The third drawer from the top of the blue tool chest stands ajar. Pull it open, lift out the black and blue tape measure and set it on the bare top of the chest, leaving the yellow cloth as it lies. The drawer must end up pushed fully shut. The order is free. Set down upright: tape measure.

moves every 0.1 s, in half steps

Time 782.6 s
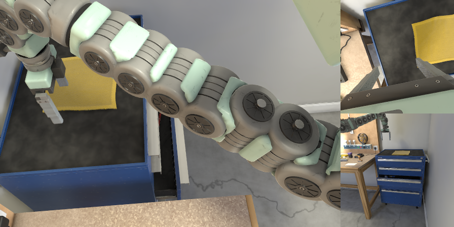C556 R422662378500600500493500600110e471590354

hold
B496497495
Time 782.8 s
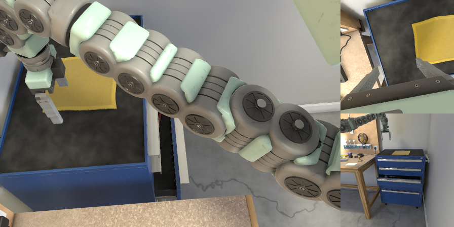C556 R422662378500600500493500600110e471590354

B487489481
B476478463
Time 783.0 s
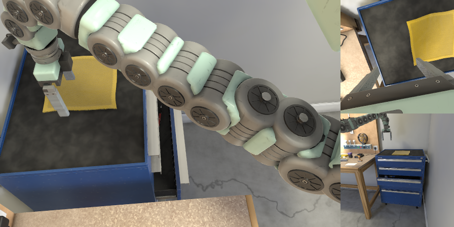C556 R428662387500600500496500600110e474590359

B466470449
B460466442
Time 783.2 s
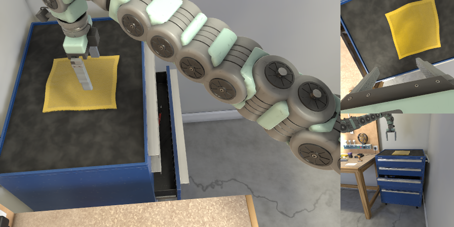C556 R443662410500600500505500600110e485590376

B459466441
B463469446
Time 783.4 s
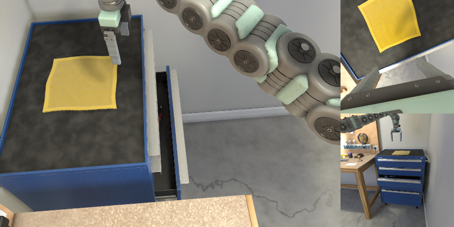C556 R462662432500600500514500599110e501590395

B471475458
B483485475
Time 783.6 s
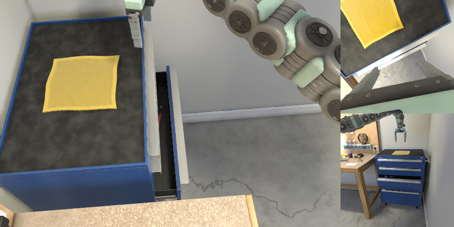C556 R475662446500600500520500598110e514590408

hold
hold
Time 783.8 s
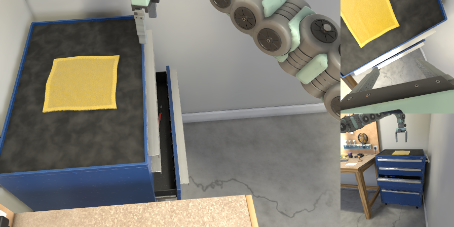C556 R476662447500600500520500598110e518590412

hold
hold
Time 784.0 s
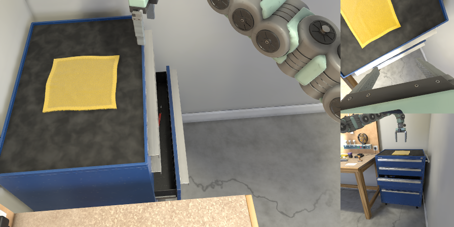C556 R475662446500600500520500598110e517590411

hold
R505524505500504502476e514528520
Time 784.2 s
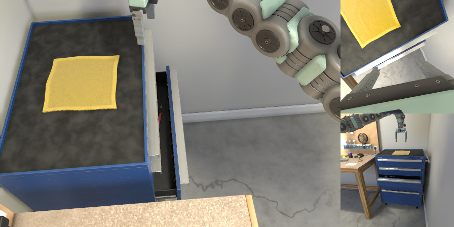C556 R475663446500600500520500598110e517590411

R508552512497510503500e532530532
R518578519492520506500e544530543
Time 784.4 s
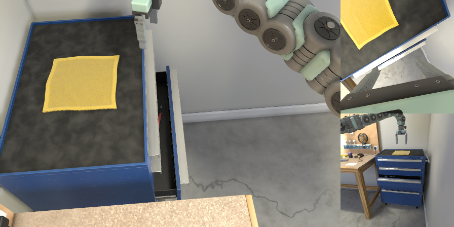C556 R477670448499600499525502597106e519593414

R519586523491528510500e553542547
R526598529491534512500e561556549
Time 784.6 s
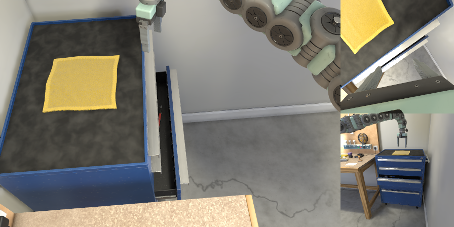C556 R479679451496600496535505593088e524598418

R530602529491536514500e566556546
R533602526490536516500e570560543
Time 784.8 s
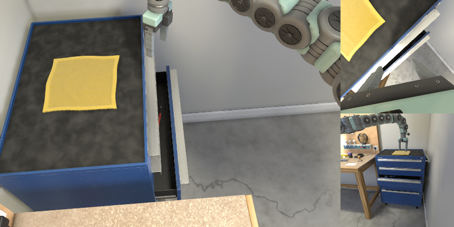C556 R483690453491599493547511588086e530604423

R537602525489536514500
R538600521489536514500e570572534
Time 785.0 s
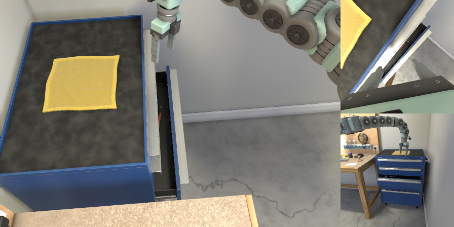C556 R487700456485598491557516580086e536611427

R537600517491536514500
R544604506491536514500
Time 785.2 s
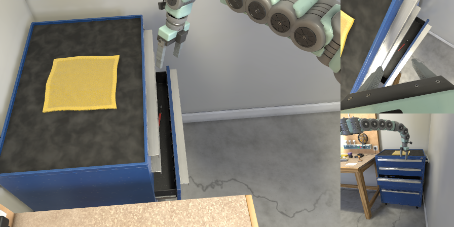C556 R491711457480597489566522572086e543618430

R537604500491538514500
R534602493491538514500
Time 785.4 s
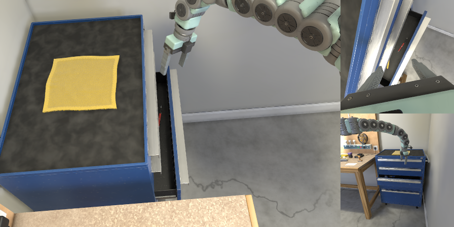C556 R495722457474596488574528561086e549623432

R532602485491536514500
R530602476493536513500e560576489
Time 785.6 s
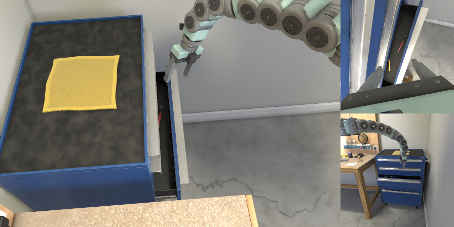C556 R498733455468594489580533550086e554629432

R525602471493538513500
R517602461491538514500
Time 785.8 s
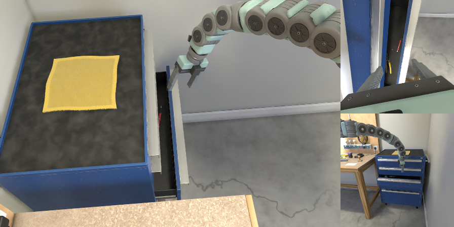C556 R501744451463592490584538538086e560638431

R513600460491536514500
R513600454491536512500
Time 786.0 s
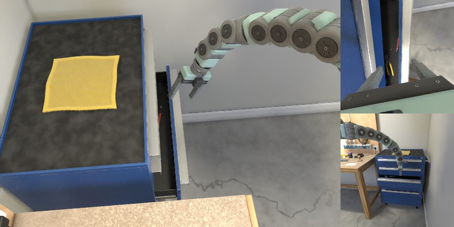C556 R502754447457590492587543525086e563646429

R504596454493534513500
R493588457493530511500
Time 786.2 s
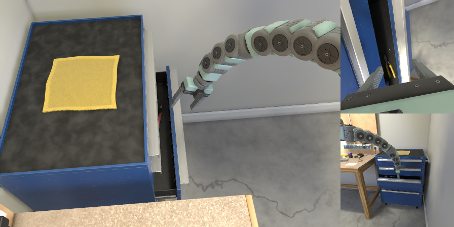C556 R502764442453588494587548514086e566655426

R490582461496522507500
R482574471497512503500
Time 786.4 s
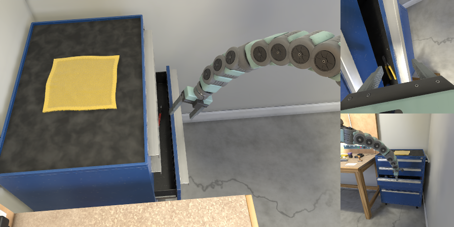C556 R501772438451587495587549507086e567663423

R475568482
R471558491502502500500
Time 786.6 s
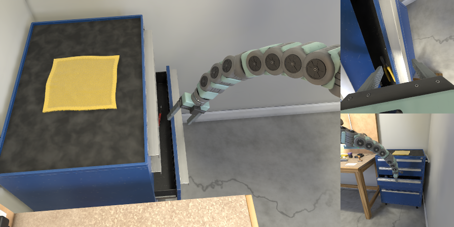C556 R498779437450587495586550506086e565671420

R474550496502502500460
R478540499502502500460
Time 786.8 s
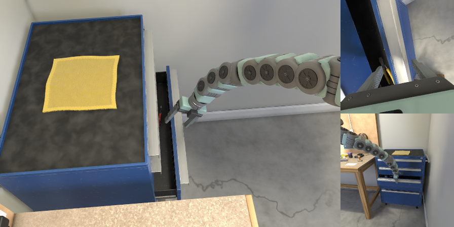C556 R496784436450587495586550506086e562677417

R484530498502500498460
R492516500
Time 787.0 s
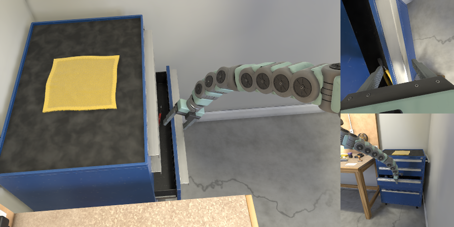C556 R494787436451587496587549506086e560682414

hold
R502500502500500500460
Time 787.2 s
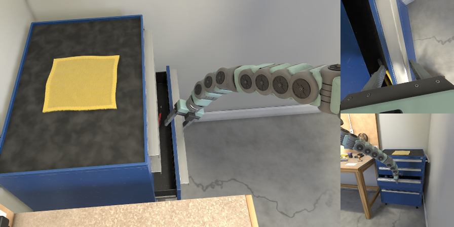C556 R494787436451587497587549506068e560683413

R500500500500500500460
R498500498500500500460
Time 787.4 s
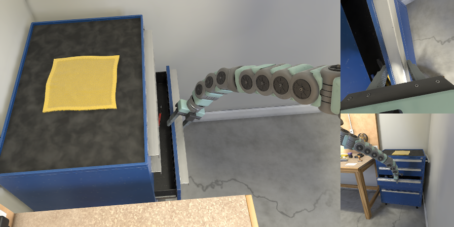C556 R495787436451587497587549506057e560683413

R492496498500500502460
R492496498500500502490
R494496499500500502490
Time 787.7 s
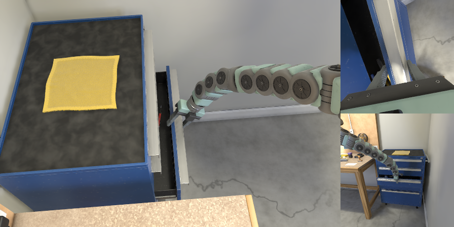C556 R495787436451587497587549506056e560683413

R492496498500500502490
hold
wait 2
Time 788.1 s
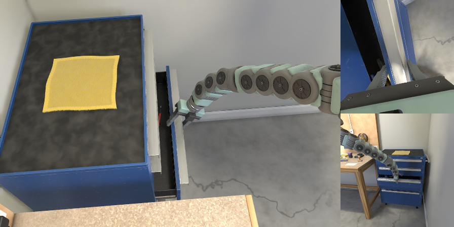C556 R495787436451587497587549506056e560683413

R511498498
R529498500
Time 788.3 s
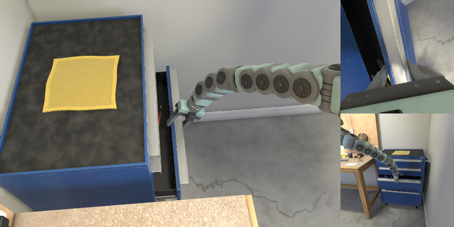C556 R495787436451587497587549506056e561683413

R543498501
R553498502
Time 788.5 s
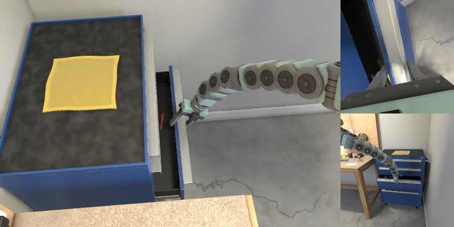C556 R500787437450587498587550506056e564682415

R561498502
R571498504
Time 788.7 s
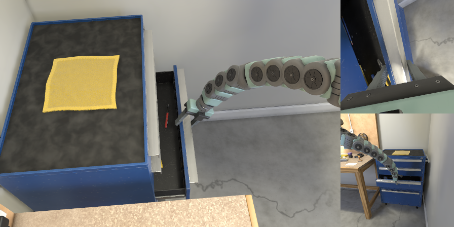C556 R506787437450587498586550506056e569680417

R587498503
R599498506
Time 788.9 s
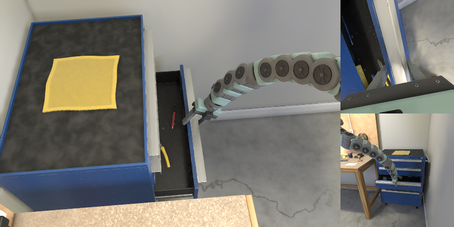C556 R514787438450587498586550506056e575679419

R607498506
R611498507
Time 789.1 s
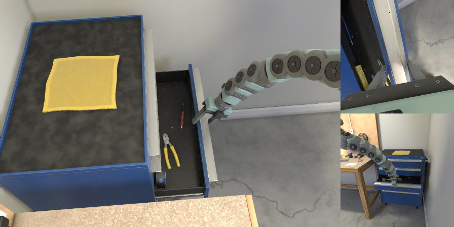C556 R525787439450587497586550506056e585678421

R613498507
R611498507
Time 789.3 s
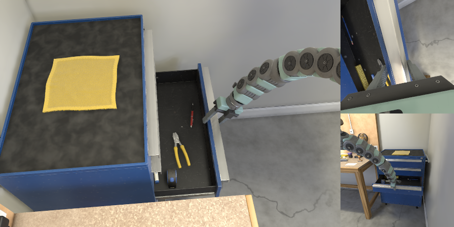C556 R536787439450586497586550506056e594677422

R599498506
R583498504
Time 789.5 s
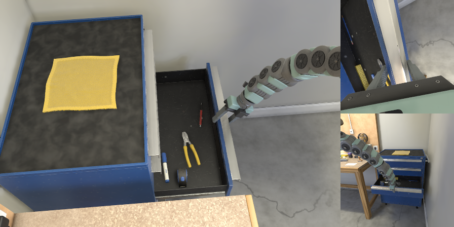C556 R546787440450586497586550506056e603676422

R563500502
R551500501
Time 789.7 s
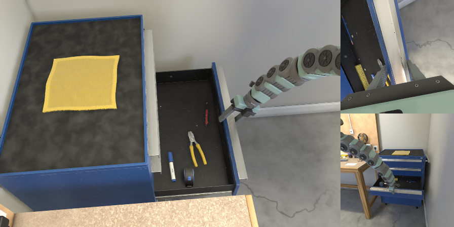C556 R552787440450586497586550506056e609676422

R541500501
R534500502498500498516
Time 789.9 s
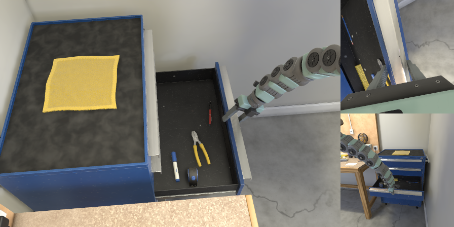C556 R556787441450586497586550506056e612676422

R520498501
hold
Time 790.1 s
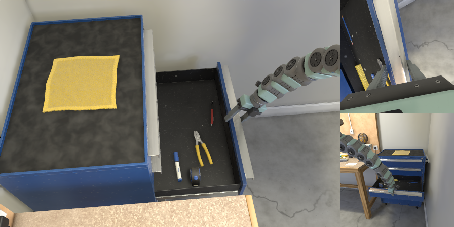C556 R558787441450586497586550506056e614676422

R502498498
hold
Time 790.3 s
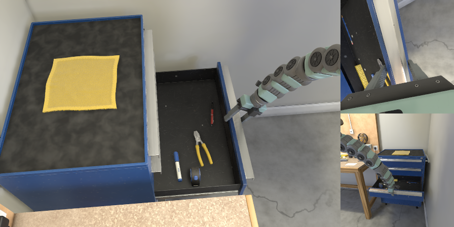C556 R558787441450587497586550506068e614675422

hold
hold
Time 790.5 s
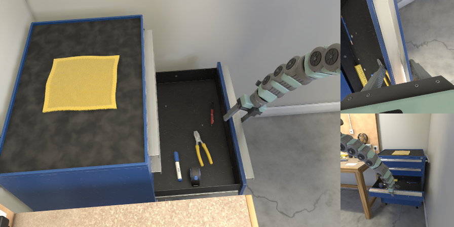C556 R558787441450587497587550506072e614675422

hold
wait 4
R498500498
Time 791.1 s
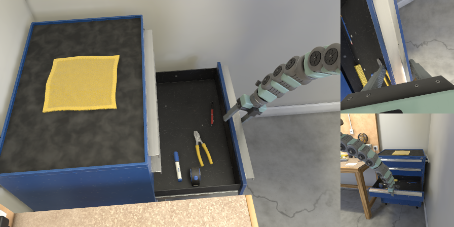C556 R558787441451587496587550506072e613675422

hold
hold
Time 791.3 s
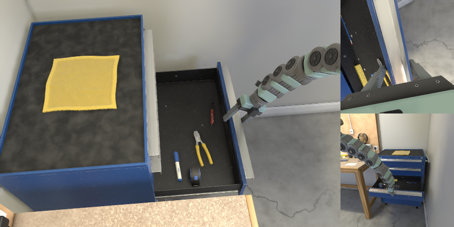C556 R558787440451587496587550506072e613675422

hold
R510480502500500500506
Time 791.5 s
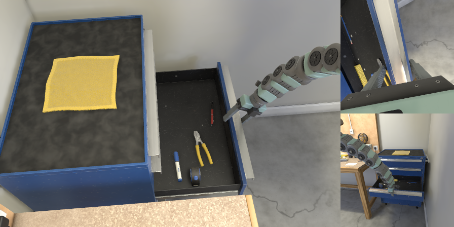C556 R558787440451587496587550506072e613675422

R522458503
R532444505500498498500
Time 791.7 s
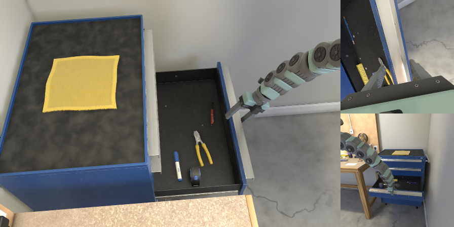C556 R561781441451587497587549506077e615671423

R529438509497498495500
R513436517495500493500
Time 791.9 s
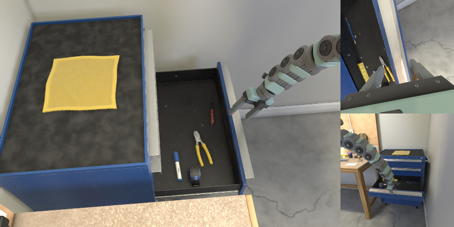C556 R563775442453588496588547506078e617663424

R492434525494498490500
R462440522491498488500
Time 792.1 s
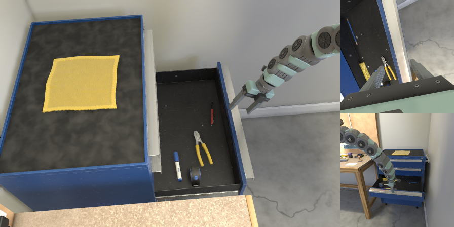C556 R562768444457590494590544505078e614656426

R440444521491498486488
R419458504491498486500e399454518
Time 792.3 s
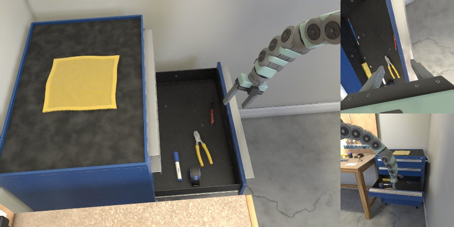C556 R555762446462592491592539504078e604649429

R413474484491498486500e391466510
R409492457489498485500e380478504
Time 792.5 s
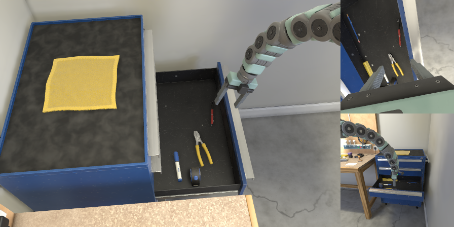C556 R546761443466593487594534504078e593646430

R410502443489498483500e377484493
R420516427490498481500e382496479
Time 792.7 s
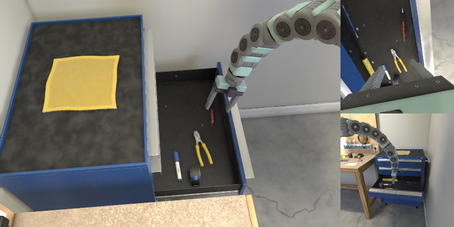C556 R537761437472595483596529503078e581644430

R427524416490498481500e394510470
R436528412492498482500e406520462
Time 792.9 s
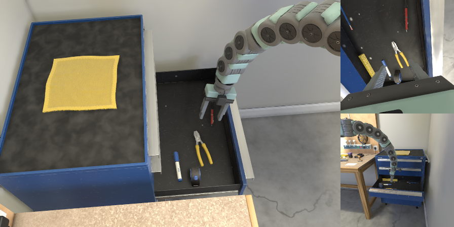C556 R529764427479596479598522503066e569645427

R445530410492498482500e417526459
R449532407492498482500e428536455
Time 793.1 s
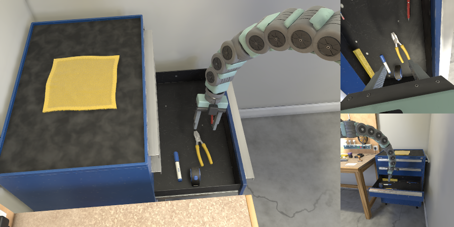C556 R524767418486596476599515503066e560647422

R454536403489500483500e430538457
R461540399489500483500
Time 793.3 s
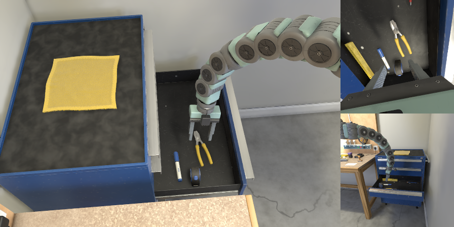C556 R519772407492596472600509502066e553652418

R466536406491498484500
R474528424493498486500
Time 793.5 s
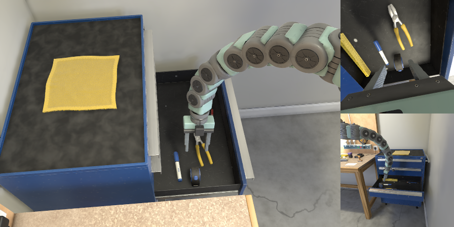C556 R516775398498595469600503503066e545655413

R484522443494500490500
R492514472497500495500
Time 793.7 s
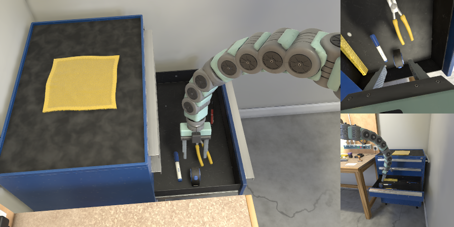C556 R515777393501595468600500503066e540658410

hold
hold
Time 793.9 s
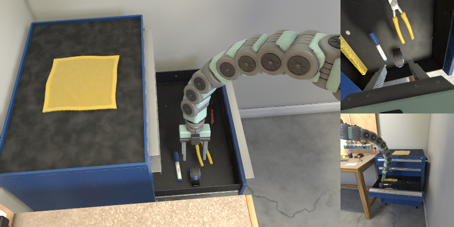C556 R514778392501595467600500503066e539659409

hold
hold
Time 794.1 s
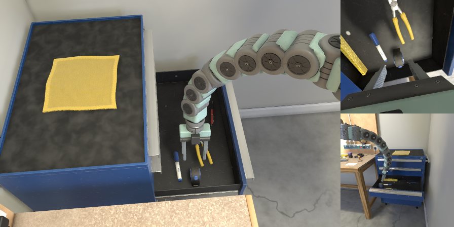C556 R514778392501595468600500503066e539659409

R499520494
R500544484
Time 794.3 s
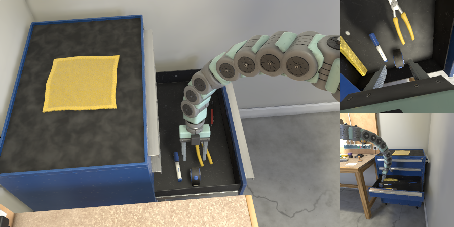C556 R514780392501595468600500503066e539660409

R500566473
R501576469
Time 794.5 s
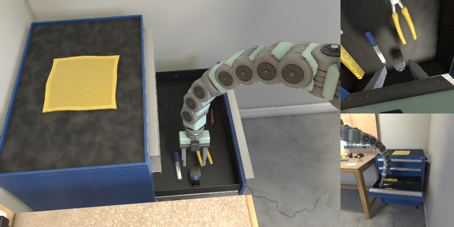C556 R514788389501594467600500503066e539667407

R502572474502500500500
R501560478
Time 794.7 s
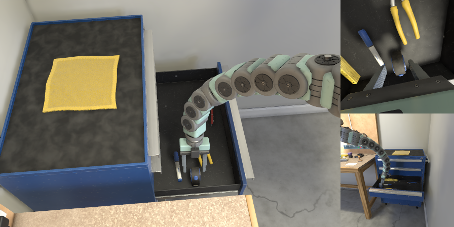C556 R515795386501594467600500503066e540675403

R500546484e511552470
R501538488502500500460
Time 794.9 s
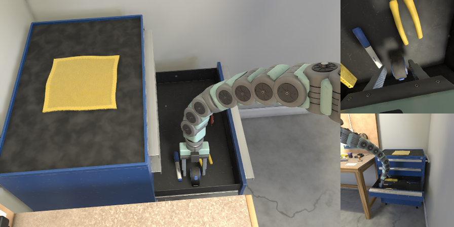C556 R515800384501594467600500503066e541681400

R500530492502500500460
R498522491502500500460
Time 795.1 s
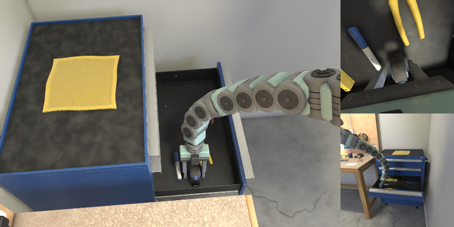C556 R514803383501595467600500503059e542686397

R499512496502500500460
R502504502502500500460
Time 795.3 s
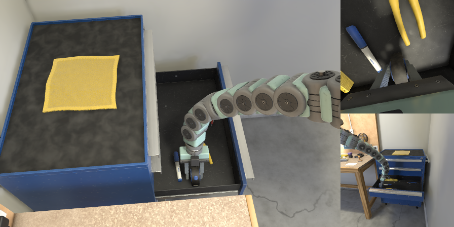C556 R514804383501595468600500503041e542687396

R502500500500500500460
R500498500500500500464
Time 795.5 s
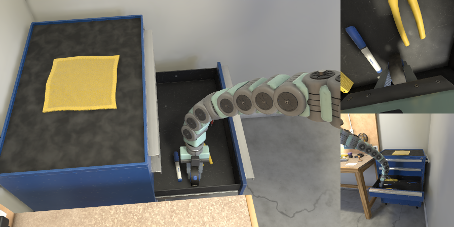C556 R515804383501595468600500503032e542687396

hold
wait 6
R500498502
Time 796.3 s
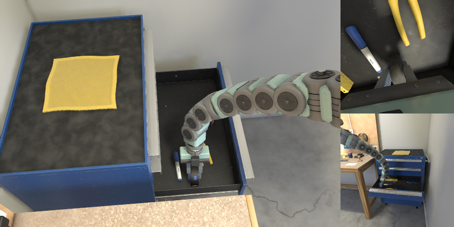C556 R515804383501595468600500503032e542687396

hold
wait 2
R498480500
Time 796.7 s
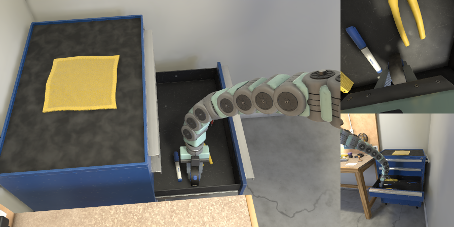C556 R515804383501595468600500503032e542687396

R496458499
R495434505
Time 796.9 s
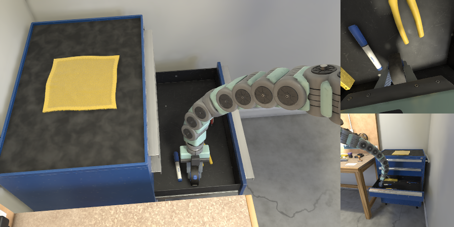C556 R514800383501595469600500503032e540681399

R500424500
R502434502
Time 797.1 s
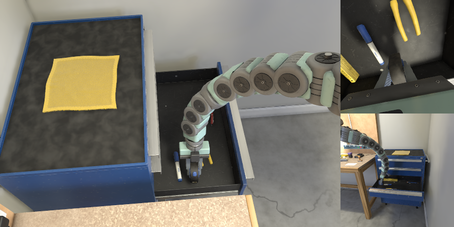C556 R514792383501595469600500503032e538672402

R502452502
R500476498
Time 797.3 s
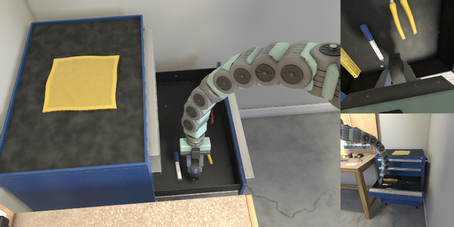C556 R515787383501595469600500503032e537666403

hold
hold
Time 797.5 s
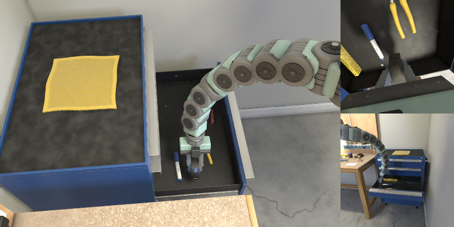C556 R514786384501595468600500503032e537665403

hold
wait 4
R500500500
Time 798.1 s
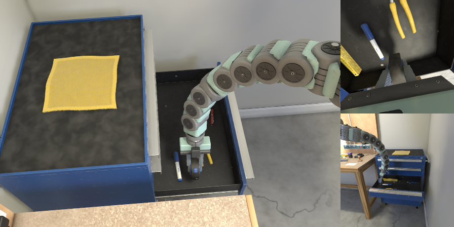C556 R514786383501595468600500503032e537666403

hold
hold
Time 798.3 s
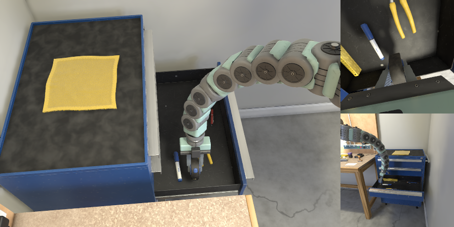C556 R515786383501595468600500503032e537666403

hold
R496478516
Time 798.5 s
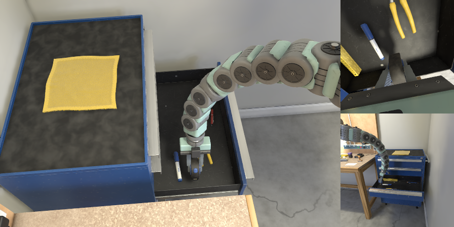C556 R515786383501595468600500503032e537666403

R493454531500502500500
R489432549500504500500
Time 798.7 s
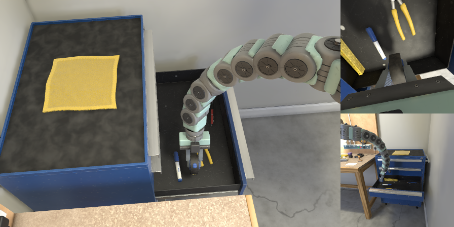C556 R513780388501595469600500502032e537661405

R490420555498504500500e517438533
R489410559498504500500
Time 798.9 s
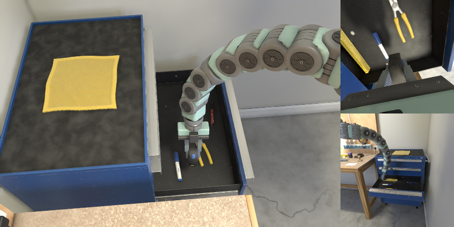C556 R512771394500595469600500501032e538654408

R485408558
R479406555498504500500
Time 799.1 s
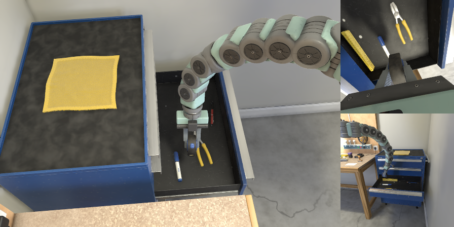C556 R511761400500595469600500500032e540647411

R475406554
R476404550498504500500
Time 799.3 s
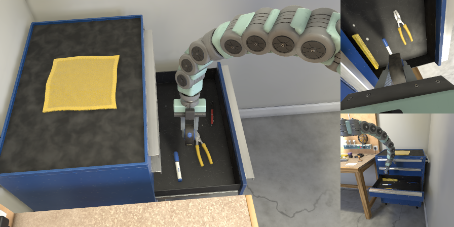C556 R508751405499595469600500498032e540639413

R473404547498504502500
R470402542498504500500e508444518
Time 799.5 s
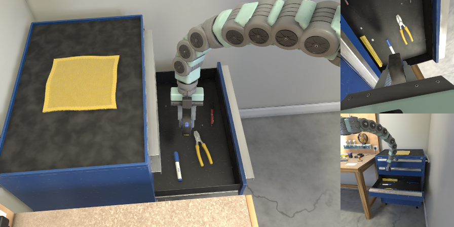C556 R506741410499595469600500497032e540632415

R464402539498504500500e500444516
R459402528498504500500e489446512
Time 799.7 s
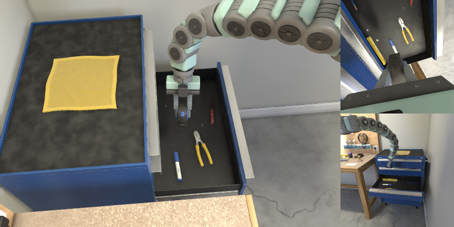C556 R502731414498595468600500495032e540626416

R454402522498504500500e491458510
R447402517500504500500e497470505
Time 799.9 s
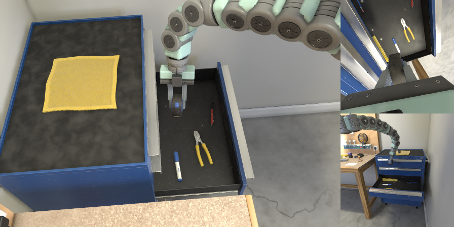C556 R497720416498595468600500494032e539621417

R444406504500504502500
R436410492498504502500
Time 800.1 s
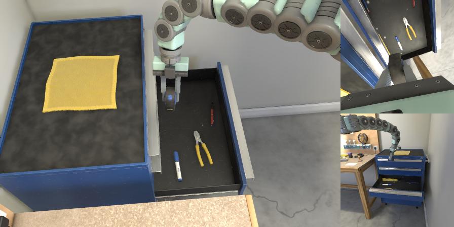C556 R491711416497595469600501492032e539618417

R431416480498504500500e467490491
R426428465500504500500
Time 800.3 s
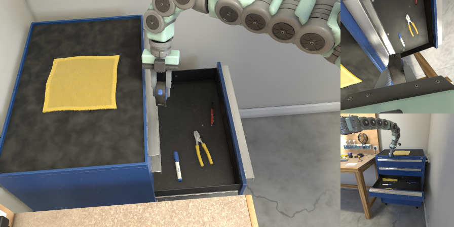C556 R484702413497595469600500491032e535615416

R425442450500504500500
R422454439498504500500
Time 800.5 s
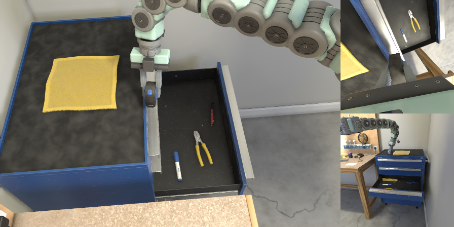C556 R476696408497595469599500490032e530614413

R422468429498504500500
R427486424500504500500
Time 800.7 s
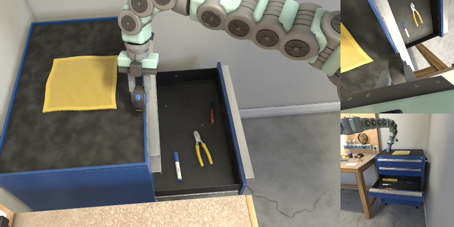C556 R468694400496595468599500488032e523612408

R433498425500504500500
R446510432500504502500
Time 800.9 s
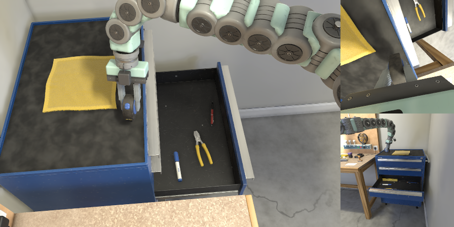C556 R461694392496595468599499487032e517611403

R456520443502504502500
R472530461
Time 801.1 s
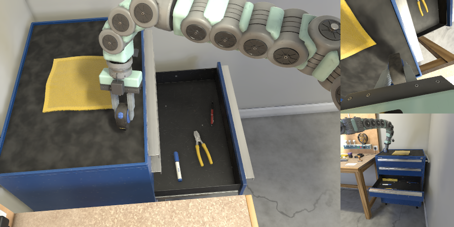C556 R457697386496595468599500485032e513612398

R481534477
R492532492
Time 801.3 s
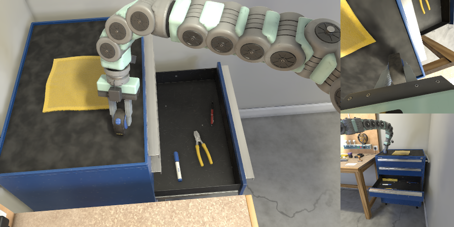C556 R456701385495595469599500485032e511615396

R497528495
R500522500
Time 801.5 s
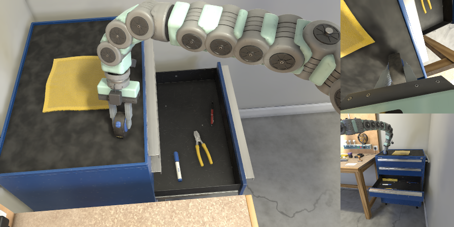C556 R455704384495595469599500485032e510617396

R502516502
hold
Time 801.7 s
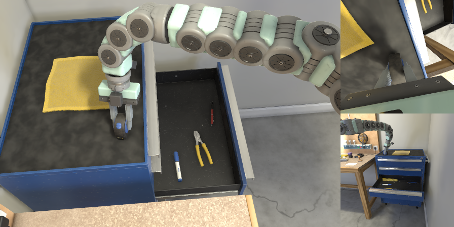C556 R455705384495595469599500485032e510618396

R500502500
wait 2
R500498500
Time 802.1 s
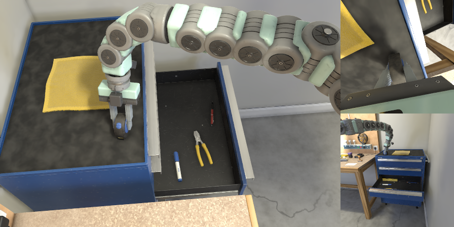C556 R455705384495595469599500485032e510618396

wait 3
R500500500500500500512
hold
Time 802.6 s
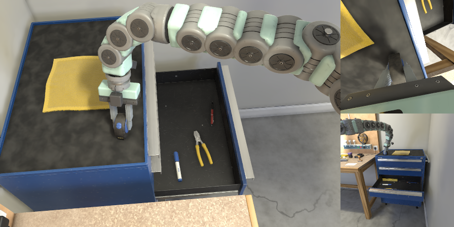C556 R456705384495595469599500485032e510618396

hold
hold
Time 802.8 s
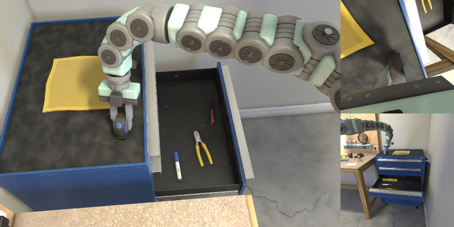C556 R456705384495595469599500485035e510618396

hold
hold
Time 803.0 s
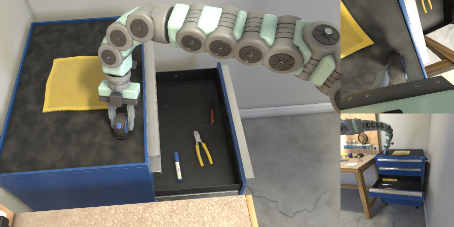C556 R456705384495595469599500485044e510618396

R500494502500500500522
R500476508
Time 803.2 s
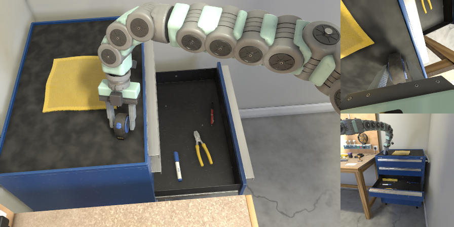C556 R455704384495595469599500485057e510618396

R502454517
R504434526
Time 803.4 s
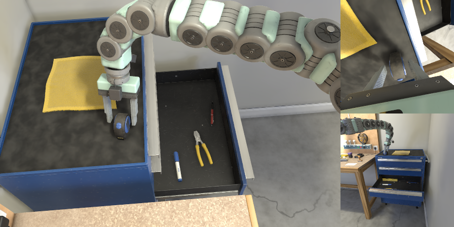C556 R456698387495595469599501485066e511615397

R510426535
R516426549
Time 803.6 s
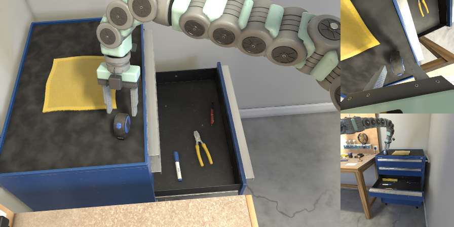C556 R457690391494595469599501485066e512610399

R529440564
R540462575
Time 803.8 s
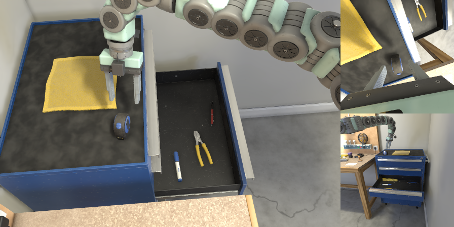C556 R460684398494595469599501485066e515606403

R551488581
R559510583
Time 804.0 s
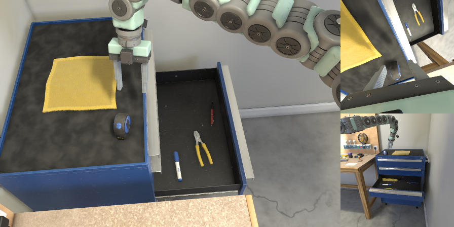C556 R466684407495595469599501485066e519605408

R563526584
R565536582
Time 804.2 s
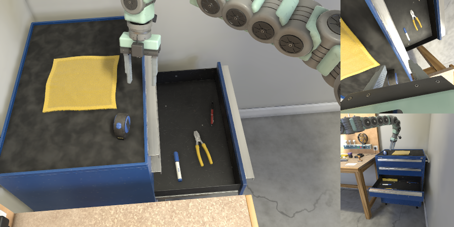C556 R473687415495595468599500485066e524608414

R566544579
R568552573
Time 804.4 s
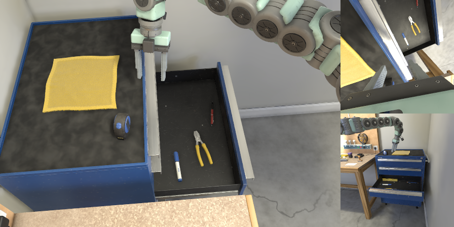C556 R480692424495595468599501485066e529611419

R569558567e550552540
R570562561
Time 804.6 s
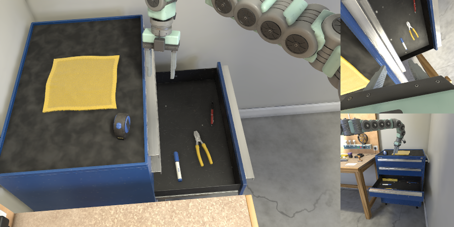C556 R487698431495595468599501485066e534616423

R571564557500502500500
R572566551500506500500
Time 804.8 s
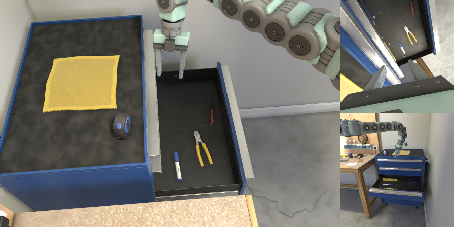C556 R495705436494595468599500484066e539621427

R573568547500512500500
R574568545498522502500
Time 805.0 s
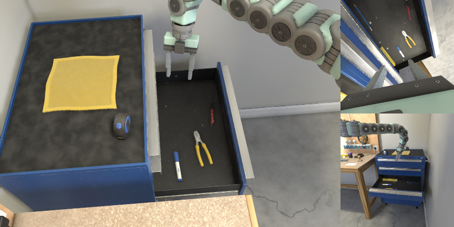C556 R502713441493594468598500479066e546625430

R574568543497530505500
R577570540497536505500
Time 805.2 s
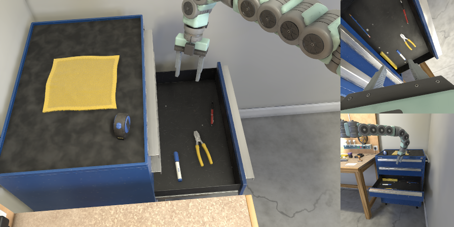C556 R510720446487594467595502468066e554629434

R579570532497538505500
R576568527497538505500
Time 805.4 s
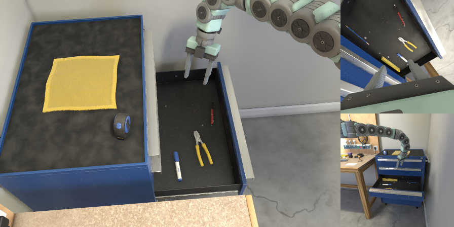C556 R518727449481593468589503455066e563632436

R581570524497538505500
R580568518497538505500
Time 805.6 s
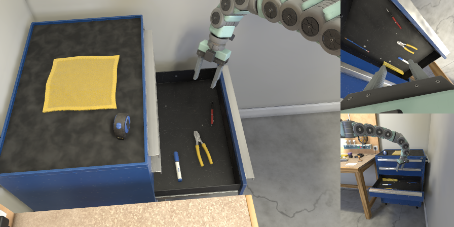C556 R527735451475592469582503443066e572635438

R583568513497538505500
R587568507495538505500
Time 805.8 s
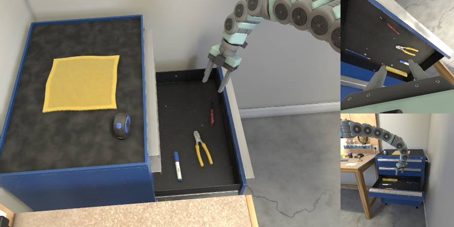C556 R535742452469591472573504432066e581638439

R587566503497538505500e592536494
R587564497497538505500
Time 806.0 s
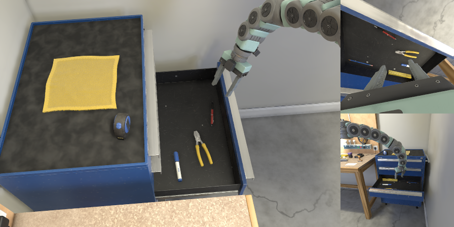C556 R545749453464590475563504422066e590642439

R587564487497538505500
R583562480495538505500
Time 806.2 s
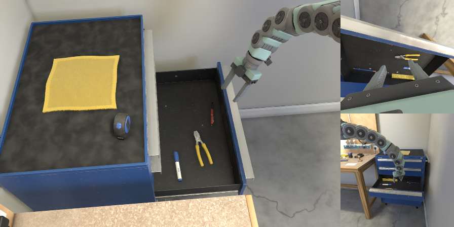C556 R554756451458588479551504414066e600646438

R584562472495538503500
R584558466497538503500
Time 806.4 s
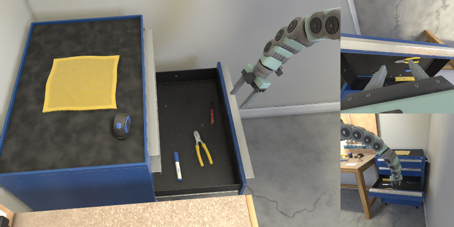C556 R562762448454587483539502408066e609650436

R579558458497538503500
R570560454497536503500
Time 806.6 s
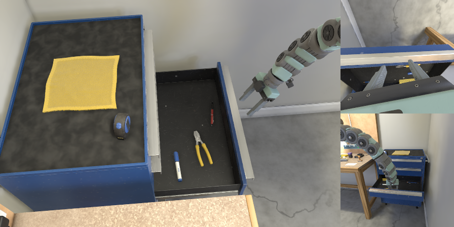C556 R571769443451586489526502403066e618654431

R550560450495532505500
R531562456497528503500
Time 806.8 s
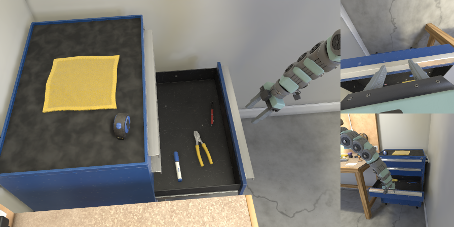C556 R576775438448585493514500401066e626660426

R512560466498522502500
R496552481
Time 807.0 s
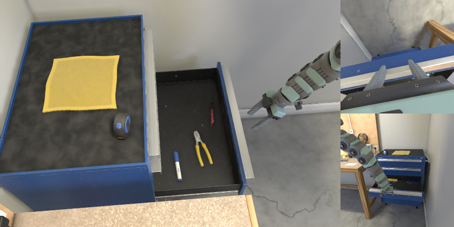C556 R576782435447585496507500400066e630666422

R488538489500504500500
R492518498
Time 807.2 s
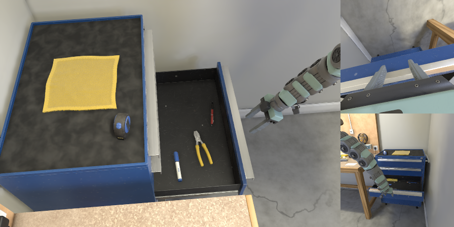C556 R575785434447585496507500400066e629671421

R500506500
hold
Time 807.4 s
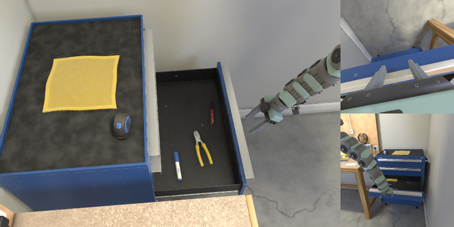C556 R575785434447585496507500400066e629671421

R500500500
hold
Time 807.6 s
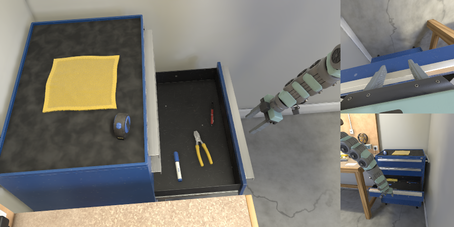C556 R575785434447585496507500400066e629671421

R490500500
R476498499500498500500
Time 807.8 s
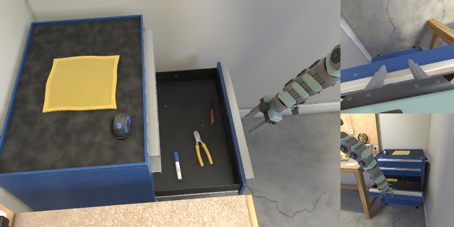C556 R574785434447585496507500400066e628671421

R466498498
R462498497
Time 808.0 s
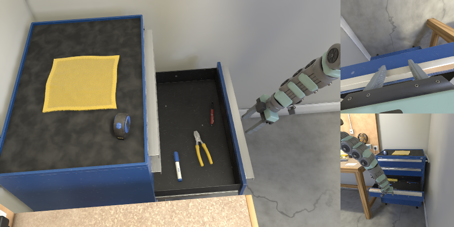C556 R570785434447585496508500400066e626671421

R449498497
R435498496
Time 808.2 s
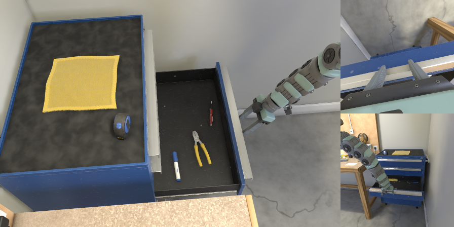C556 R566785434448585496507500400066e622671422

R412498492
R401498492
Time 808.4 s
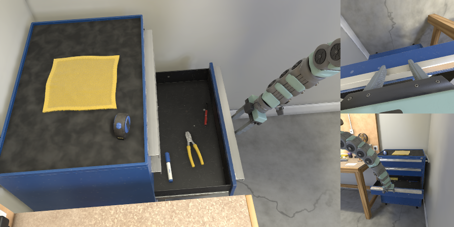C556 R557785433448585496507500400066e616671422

R394498490
R385498490
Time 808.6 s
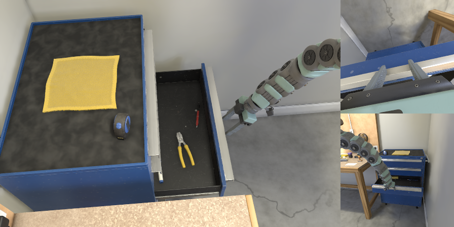C556 R547785432448585496507500400066e607672422

R375498490
R373498490
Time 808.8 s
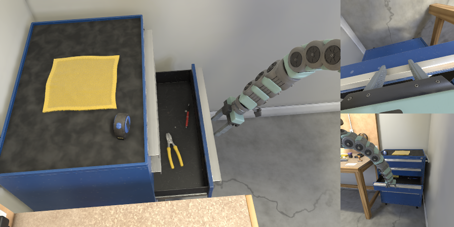C556 R534785432448585496507500400066e597672422

R376498488
R379498489e405510487
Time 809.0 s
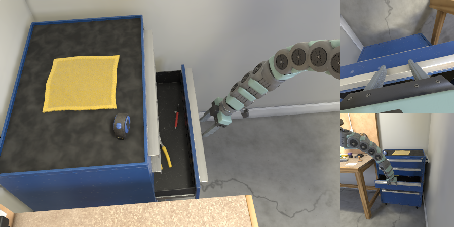C556 R522785431448585496507500400066e586673422

R379498489
R379498489
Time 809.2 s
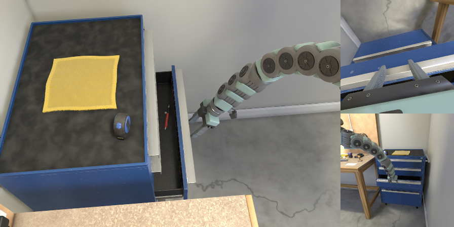C556 R510785430448585496507500400066e576674420

R387498491
R402498490
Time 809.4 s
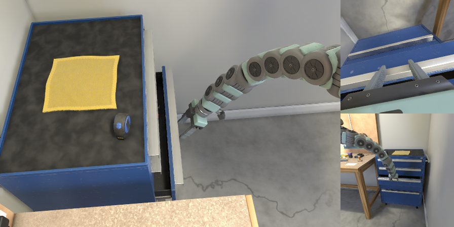C556 R499785429448585496507499400066e566675418

R417498494
R426498493
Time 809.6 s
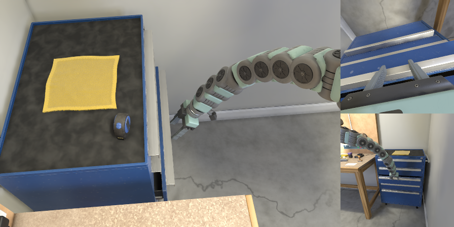C556 R491785428448585496507499400066e558676416

R442498495
R458498497
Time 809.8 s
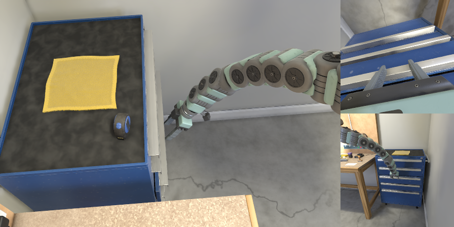C556 R486785428448585496507499400066e552676414

R473498500
R480500499
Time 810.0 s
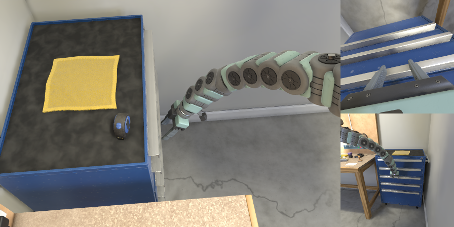C556 R483785428447585496507500400066e549677413

R486502499
R486502497
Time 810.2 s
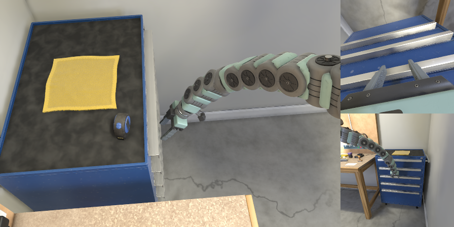C556 R482785428447585496507500400066e548677412

R490500498
R490500498
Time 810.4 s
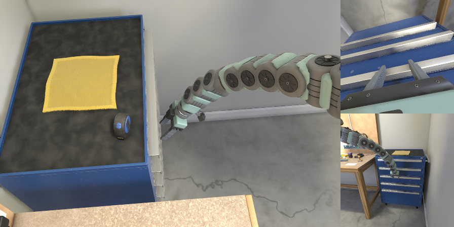C556 R482785428448585496507500400066e547677412

hold
hold
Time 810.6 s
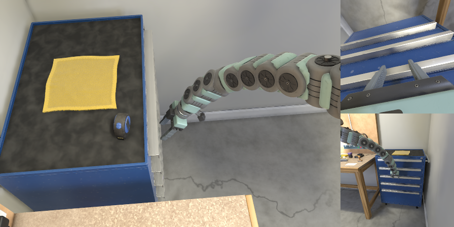C556 R482785428448585496507500400066e547677412

hold
R507496497
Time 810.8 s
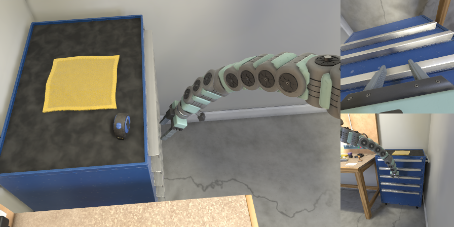C556 R482785428448585496507500400066e547677412

R525490498
R557480501
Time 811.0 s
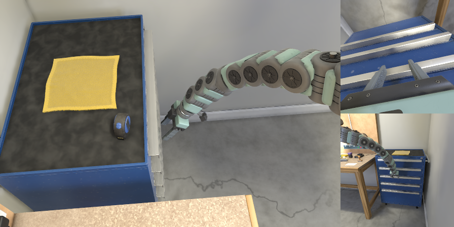C556 R485784427447585496508500400066e550676413

R580470508
R588460512
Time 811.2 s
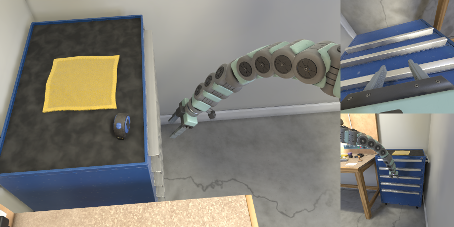C556 R494780428447585497507501400066e557671417

R583456506
R567462503
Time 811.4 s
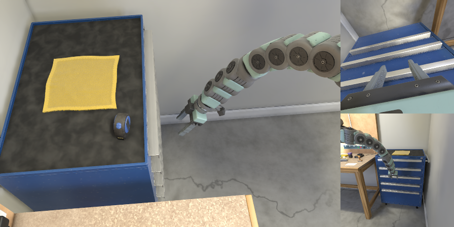C556 R502775428447585497507500400066e565666419

R548470507
R524484503
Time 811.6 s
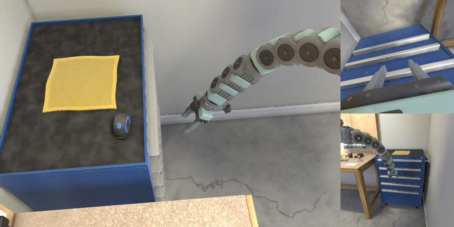C556 R506772429447585497507501400066e571663420

R510494500
hold
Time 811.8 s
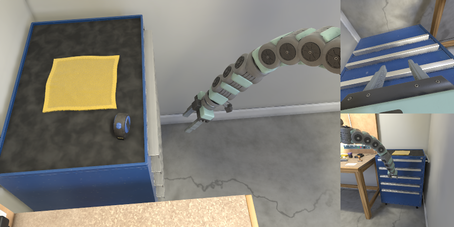C556 R507772429447585496507500400066e572662420

hold
hold
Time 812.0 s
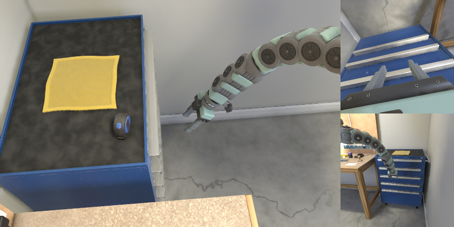C556 R507772429447585496507500400066e572662420

hold
hold
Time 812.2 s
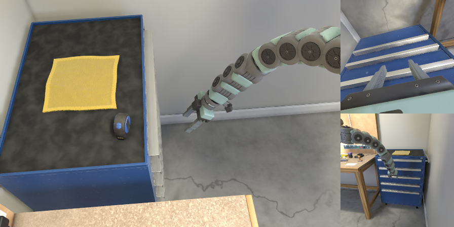C556 R507772429447585496507500400066e572662420

hold
hold
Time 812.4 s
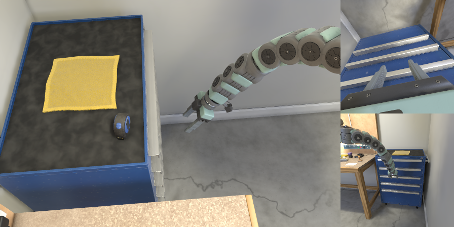C556 R507772429447585496508500400066e572662420

hold
hold
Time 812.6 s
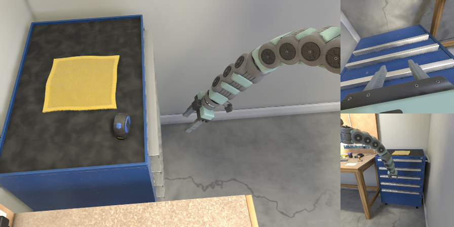C556 R507772429447585496508500400066e572662420

done
